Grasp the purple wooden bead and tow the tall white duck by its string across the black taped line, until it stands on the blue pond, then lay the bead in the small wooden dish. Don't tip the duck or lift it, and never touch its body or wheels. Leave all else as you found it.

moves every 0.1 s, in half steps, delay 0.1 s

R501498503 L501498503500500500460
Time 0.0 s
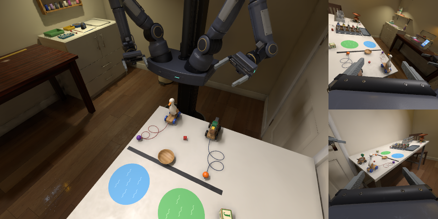C543 R458614463533518407406502467110e426528532 L562596407414530459452476584110e589515470

L488502496499502497460
L471508490500504496460
L447516480500506491500
L426522469500508487460
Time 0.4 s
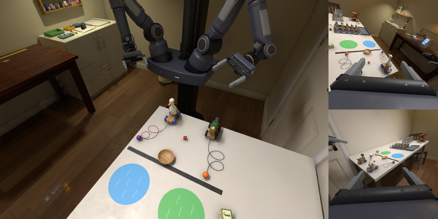C543 R458614463533518407406502467110e426528533 L554598404414534463454478586083e589515469

L414526463498510481460
L406528459499510479500
L403530457499510479500
L405528458498510481500
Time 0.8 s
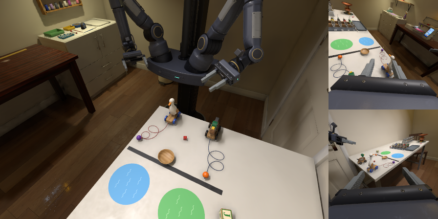C543 R458614463533518407406502467110e426528533 L534605395416545469459484590050e589517463

L405528458498510481500
L403530457499510479500
L405530458499510479500
L405530458499512479500
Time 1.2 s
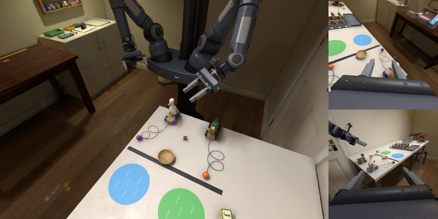C543 R458614463533518407406502467110e426528533 L515611387421556475463489592050e586521450

L408532460500512478500
L406538459499514475500
L408544464498514474500
L413550469498514474500
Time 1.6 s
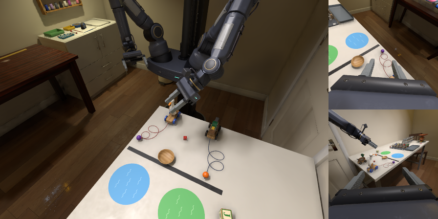C543 R458614463533518407406502467110e426528533 L493620378431570484473496596050e572527437

L415558473499510479500
L418564476498508486500
L426572482499506488500
L434578489499506488500
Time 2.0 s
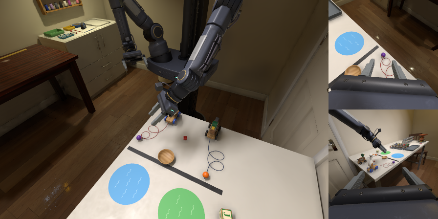C543 R458614463533518407406502467110e426528533 L476635373438578488479499598050e553537427

L448574496499506488500
L466558501499504493500
L482536504498502495500
L495516504
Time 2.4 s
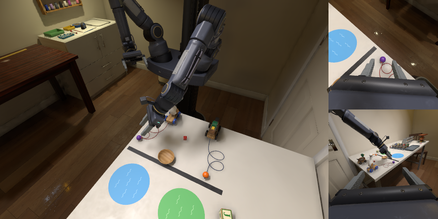C543 R458614463533518407406503467110e426528533 L470645373442581489482500598050e541545423

hold
L502498501
hold
L494506499
L486518497
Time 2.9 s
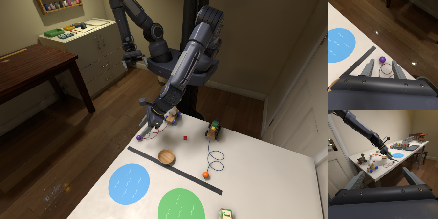C543 R458614463533518407406503467110e426528533 L469646373442581489482500598050e541546423

L479528496
L481532497
L486530497
L492528498
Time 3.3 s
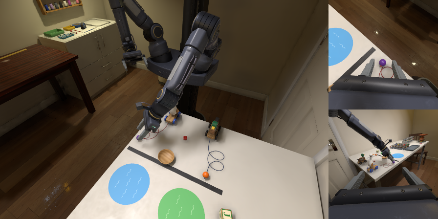C543 R458614463533518407406503467110e426528533 L465653372442581489482500598050e537552421

L494524499
L497524501
L500516500
hold
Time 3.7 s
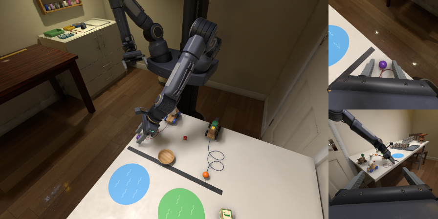C543 R458614463533518407406503467110e426528533 L464658371442581489482500598050e536555419

hold
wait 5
L501496503500500500460
L501498503500500500460
L502498501500500500460
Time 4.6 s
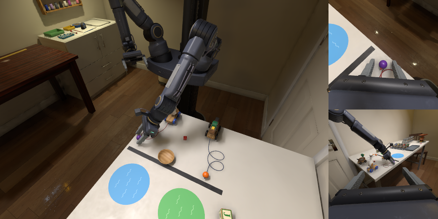C543 R458614463533518407406503467110e426528533 L464658371442581489482500598050e536555419

hold
hold
L502498501500500500466
hold
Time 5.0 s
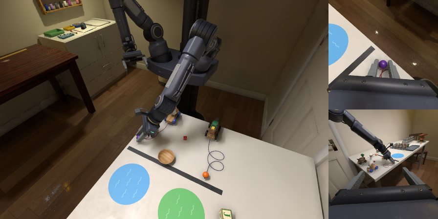C543 R458614463533518407406503467110e426528533 L464658371442581489482500598023e536555419

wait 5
L501496503
R502488501e499490497 L501486503e504492497
R502470501e499474497 L502470501e505476496
R502456501e500458500 L502456501e501462498
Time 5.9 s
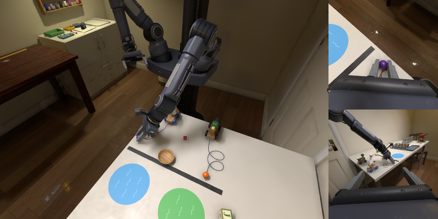C543 R458611463533518407406503467110e426525533 L464655371443581489482500598023e537552419

R501450503e504452505 L502448501e497454501
R499448502e508450506 L501446503e496454503
R501454503e502456501 L501454503e497458501
R502468501e488468487 L501468503e498468495
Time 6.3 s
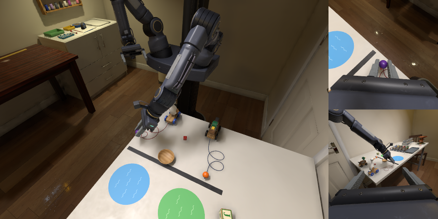C543 R458601463533518407406502467110e427514534 L464644371442581489482500598023e537542419

R502486501e487488486 Le498488495
hold
L502500501
hold
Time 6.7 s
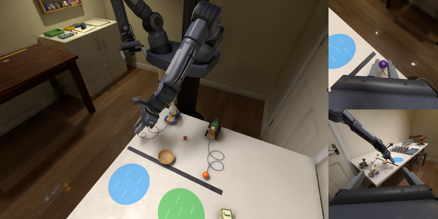C543 R458599463533518407406503467110e426513532 L464643371443581489482500598023e536541419

hold
hold
hold
L501478489498498504500
L499458475496494507500
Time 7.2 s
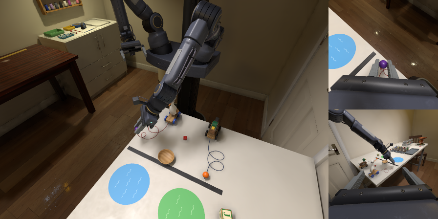C543 R458599463533518407406503467110e426513533 L464643371442581489482500598023e537540419

L499436462495490511500
L499424453494488512500
L500414446493486514500
L500412444492484516500
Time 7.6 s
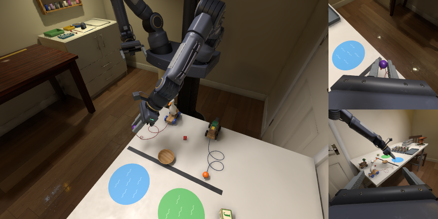C543 R458599463533518407406503467110e426513533 L464626361437575480473503596023e541535420

L497412445492484516500
L498408443492484516500
L497408445492486516500
L500408444492486516500
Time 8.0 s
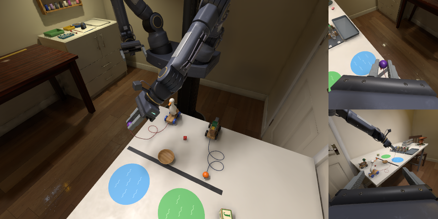C543 R458599463533518407406503467110e426513533 L463608349431566469462504592023e544531422

L500410444493484514500
L500410444492484516500
L496412446492484516500
L497410445491484518500
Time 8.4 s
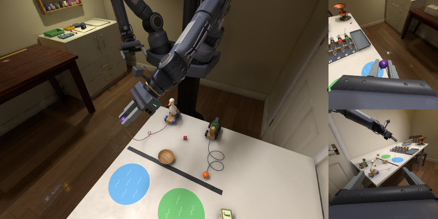C543 R458599463533518407406503467110e426513533 L462589336429556457451504587023e544529423

L496416451491482518500
L498420452490480520500
L496430460489482517500
L495446470492488512500
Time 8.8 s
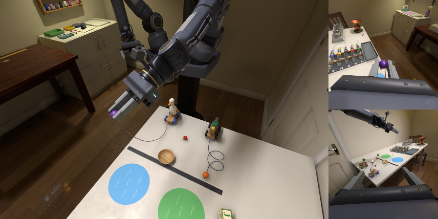C543 R458599463533518407406503467110e426513533 L461573326429543445440503580023e542529424

L495460479495492509500
L497470487496494507500
L500480491
L501482494498496504500
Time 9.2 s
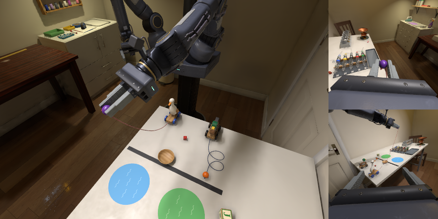C543 R458599463533518407406503467110e426513533 L460567323429539441436502577023e541529424

L499484493498496504500
L499484493498496504500
L499482493498496504500
L497478492497494505500
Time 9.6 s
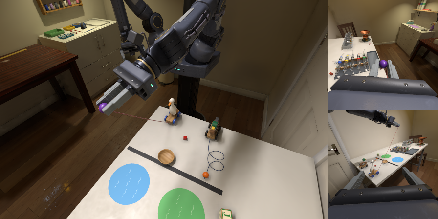C543 R458599463533518407406503467110e426513533 L460563320430536438434501575023e539530424

L497474489495494506500
L496470487494492508500
L497466485495492509500
L496466487495492509500
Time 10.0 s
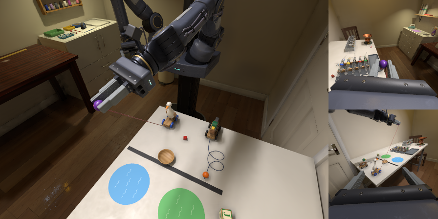C543 R458599463533518407406503467110e426513533 L459557317432530433430499571023e537531424

L496468487495492509500
L497470485495490509500
L497470485495490509500
L495470488495490509500
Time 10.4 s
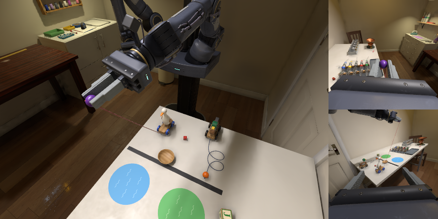C543 R458599463533518407406503467110e426513533 L458552314434525429426497567023e534533424

L496474491495492509500
L497476492495492509500
L499480493496494507500
L497484496497496505500
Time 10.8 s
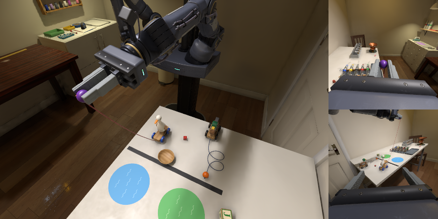C543 R458599463533518407406503467110e426513533 L456547311437518424422494563023e531534425

L499488497496496503500
L501490498
L502494501499498502500
hold
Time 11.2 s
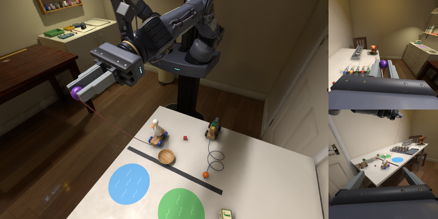C543 R458599463533518407406503467110e426513533 L456545310439516423421494561023e530535425

hold
hold
hold
hold
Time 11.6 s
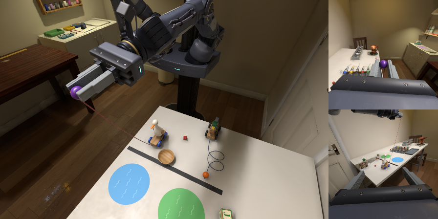C543 R458599463533518407406503467110e426513533 L456545311439516423421494561023e530535425

L504498502
L505498503
hold
hold
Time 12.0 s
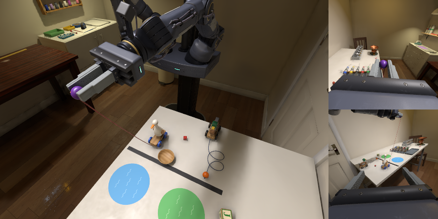C543 R458599463533518407406503467110e426513533 L456545310439516423421494561023e530535425

hold
hold
hold
hold
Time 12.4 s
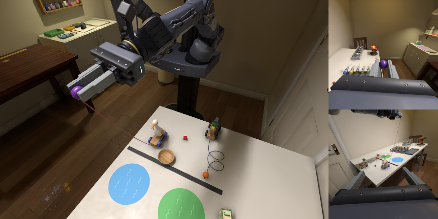C543 R458599463533518407406503467110e426513533 L456545310439516423421494561023e530535425

hold
hold
hold
hold
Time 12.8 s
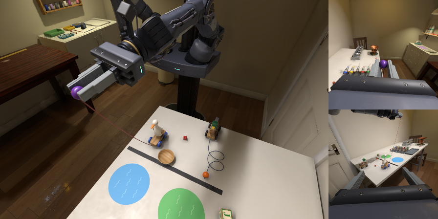C543 R458599463533518407406503467110e426513533 L456545311439516423421494561023e530535425

hold
L502496501
L502494501497500501500
L500492500494500504500
L499488497491500504500
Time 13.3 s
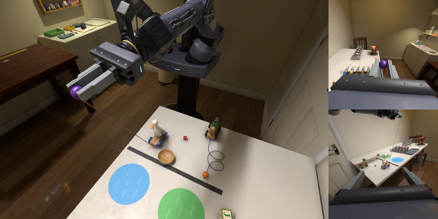C543 R458599463533518407406503467110e426513533 L456544310439514422421494561023e531535424

L498486495490500506500
L498484495488500505500
L498484495487498507500
L497484496487498507500
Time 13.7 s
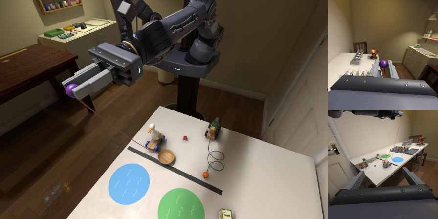C543 R458599463533518407406503467110e426513533 L455541309439506421421496561023e533538422

L497484496490500506500
L500484496490500506500
L499486497490500506500
L502488496491498504500
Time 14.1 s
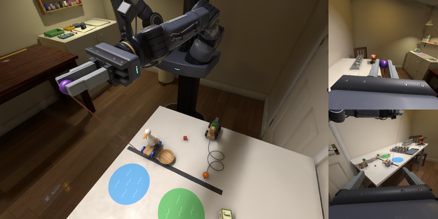C543 R458599463533518407406503467110e426513533 L454539307439498421421497561023e536543418

L501488498492500503500
L500490500494500504500
L500492500494500504500
L501492498494500504500
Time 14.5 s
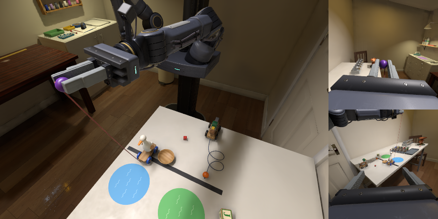C543 R458599463533518407406503467110e426513533 L454537306440493421421498561023e537547415

L500492500495500504500
L500492500496500503500
L502492501496498503500
L499494502496500503500
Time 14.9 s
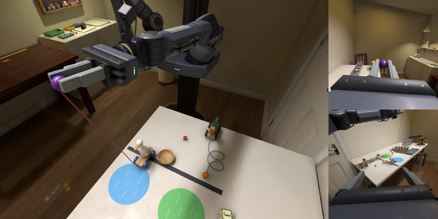C543 R458599463533518407406503467110e426513533 L454535305440489421420498560023e536551414

L501496503496500503500
L502494501495500502500
hold
L502496501497500501500
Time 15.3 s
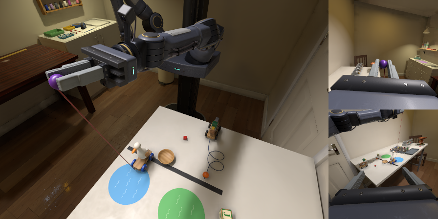C543 R458599463533518407406503467110e426513533 L454535305440486421420499560023e536554413

L501494503
L501494503497500501500
hold
L503498504499498502500
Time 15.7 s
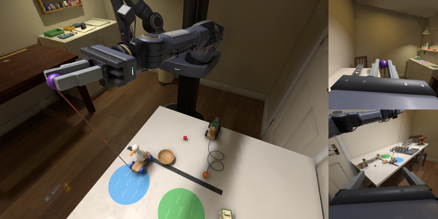C543 R458599463533518407406503467110e426513533 L453534305441485421420500560023e535555414

L503498504499500502500
L501498503497500501500
L504496502497500501500
L501496503
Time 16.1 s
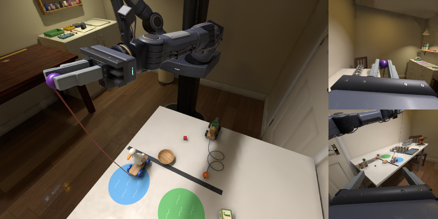C543 R458599463533518407406503467110e426513533 L453534305441483421420500560023e534557413

L503494504499500502500
hold
L503498504497500501500
L504498502
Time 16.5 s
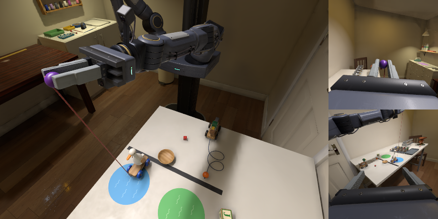C543 R458599463533518407406503467110e426513533 L453533304441482421420500560023e533557413

L504498502
hold
L503496504499500502500
L503496504
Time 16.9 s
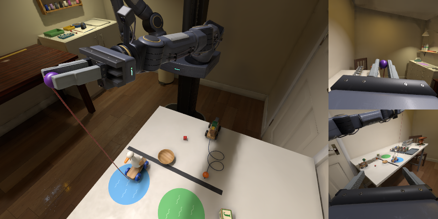C543 R458599463533518407406503467110e426513533 L453533304441482421420500560023e533558413

hold
L500496504497500501500
hold
hold
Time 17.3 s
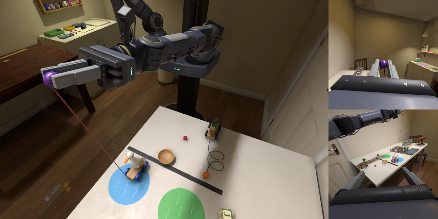C543 R458599463533518407406503467110e426513533 L453533304441480422420500560023e531559414

L504496502
hold
L503496504499498502500
hold
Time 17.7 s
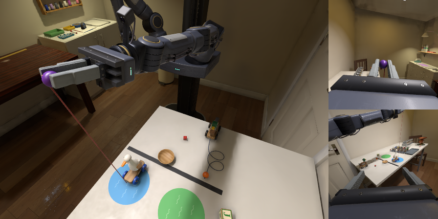C543 R458599463533518407406503467110e426513533 L453533304441480421420500560023e530559414

L503500504497500501500
hold
hold
hold
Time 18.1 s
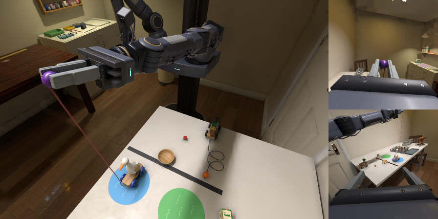C543 R458599463533518407406503467110e426513533 L453533304442479422420500560023e529560414

hold
hold
L504496506
hold
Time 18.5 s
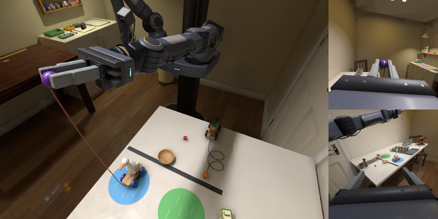C543 R458599463533518407406503467110e426513533 L453533304442479422420500560023e530560414

L504496506
hold
hold
hold
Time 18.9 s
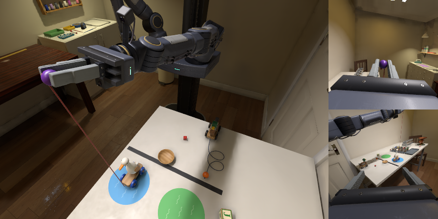C543 R458599463533518407406503467110e426513533 L453532304442479422420500560023e531560414

hold
hold
hold
hold
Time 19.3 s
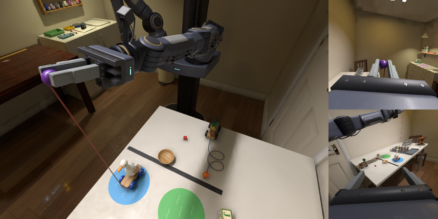C543 R458599463533518407406503467110e426513533 L453532304442479422420500560023e531560414

hold
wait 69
L511518510505500496500
L518536518511502492500
L531558527514502489500e601506469
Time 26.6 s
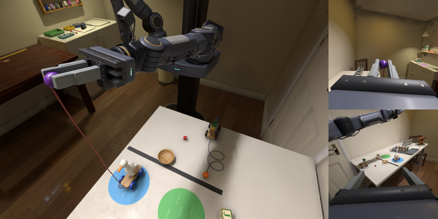C543 R458599463533518407406503467110e426513533 L455537306441485421420500560023e539560411

L534580535519504485500e601500477
L541596539522504480500
L542600541524504479500
L542602541524504479500
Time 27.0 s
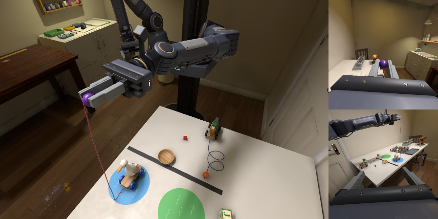C543 R458599463533518407406502467110e426513533 L463557314438505422421501562023e559558408

L542604541525504477500
L544604541527504478500
L544600541526504480500
L544600542524504479500
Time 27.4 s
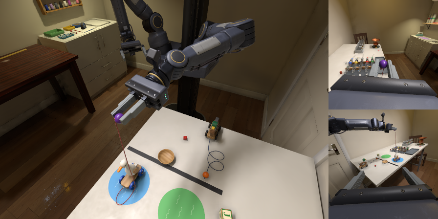C543 R458599463533518407406502467110e426513533 L471576321438526425423502564023e570551410

L543600544524504479500
L543600544524502479500e512476511
L545600543524502479500e512486508
L544600545524504479500e512494504
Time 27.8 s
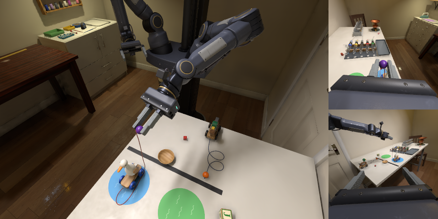C543 R458599463533518407406503467110e426513533 L481600330443550434425502566023e574546412

L543594544524504479500e512506499
L540592541527504478500
L536584536527504478500
L530570533528504476500
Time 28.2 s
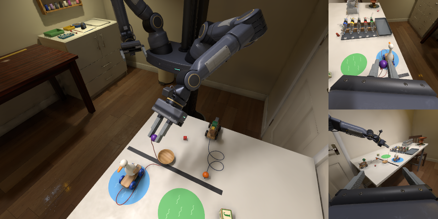C543 R458599463533518407406503467110e426513533 L489619338451569447427501569023e577548412

L526562529527504478500
L525562526519502485500
L523568525508502493500
L524578523502500496500
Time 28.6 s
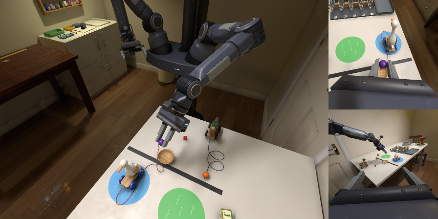C543 R458599463533518407406502467110e426513533 L494633343458579457429500570023e578554410

L520586522503500499500
L513570514503500499500
L507550508
L503524504
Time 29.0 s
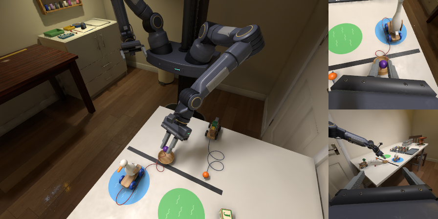C543 R458599463533518407406502467110e426513533 L497647345458580458428500570023e577560408

L501506503
hold
hold
hold
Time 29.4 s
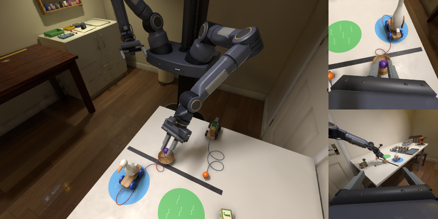C543 R458599463533518407406502467110e426513533 L497648345458580458428500570023e577560408

hold
L498498499
hold
hold
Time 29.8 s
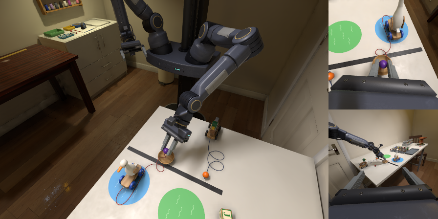C543 R458599463533518407406502467110e426513533 L497648345458580458428500570023e577561408

hold
L500514500
L501528498
L501530498
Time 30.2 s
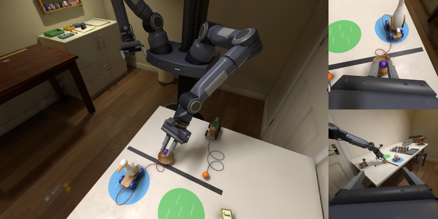C543 R458599463533518407406502467110e426513533 L497651345458581458428500570023e576563408

L500522500
L499518502
L502516501
L502510501
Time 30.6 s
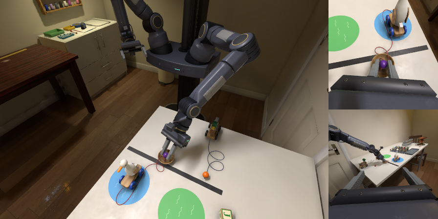C543 R458599463533518407406502467110e426513533 L497656344458580458428500570023e575566407

hold
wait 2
L501498503500500500510
L501498503500500500508
hold
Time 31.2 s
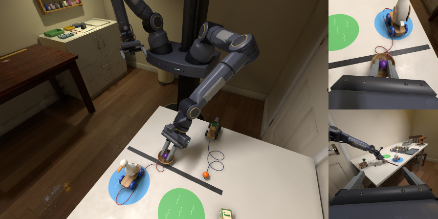C543 R458599463533518407406502467110e426513533 L497656344458580458428500570031e575566407

hold
hold
hold
L499488502
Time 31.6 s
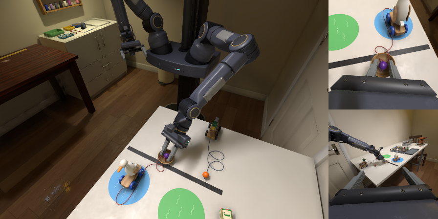C543 R458599463533518407406502467110e426513533 L497656344458580458428500570031e575566407

L499472502
L501458503
L506450505
L511444510
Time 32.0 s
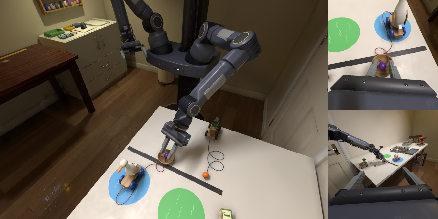C543 R458599463533518407406502467110e426513533 L497650344458580458428500570031e577561408

L514436516
L518434522
L521430524
L522442523
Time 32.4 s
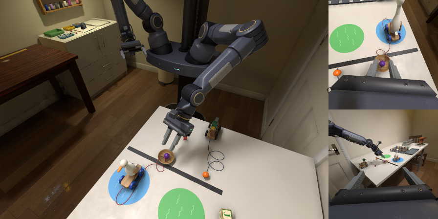C543 R458599463533518407406502467110e426513533 L501635348458580457428500570031e582551412

L516454517
L508472511
L504488506
L501496503
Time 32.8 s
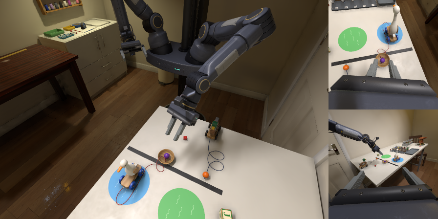C543 R458599463533518407406502467110e426513533 L503629351458580458428500570031e585546415

hold
hold
hold
hold
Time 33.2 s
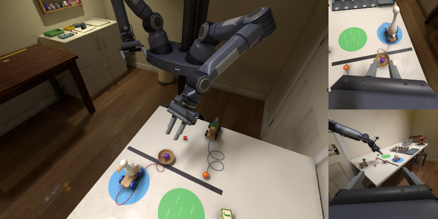C543 R458599463533518407406502467110e426513533 L503629351458580458428500570031e585546415

hold
hold
hold
hold
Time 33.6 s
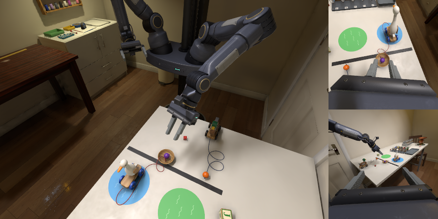C543 R458599463533518407406502467110e426513533 L503629351458580458428500570031e585546415

done
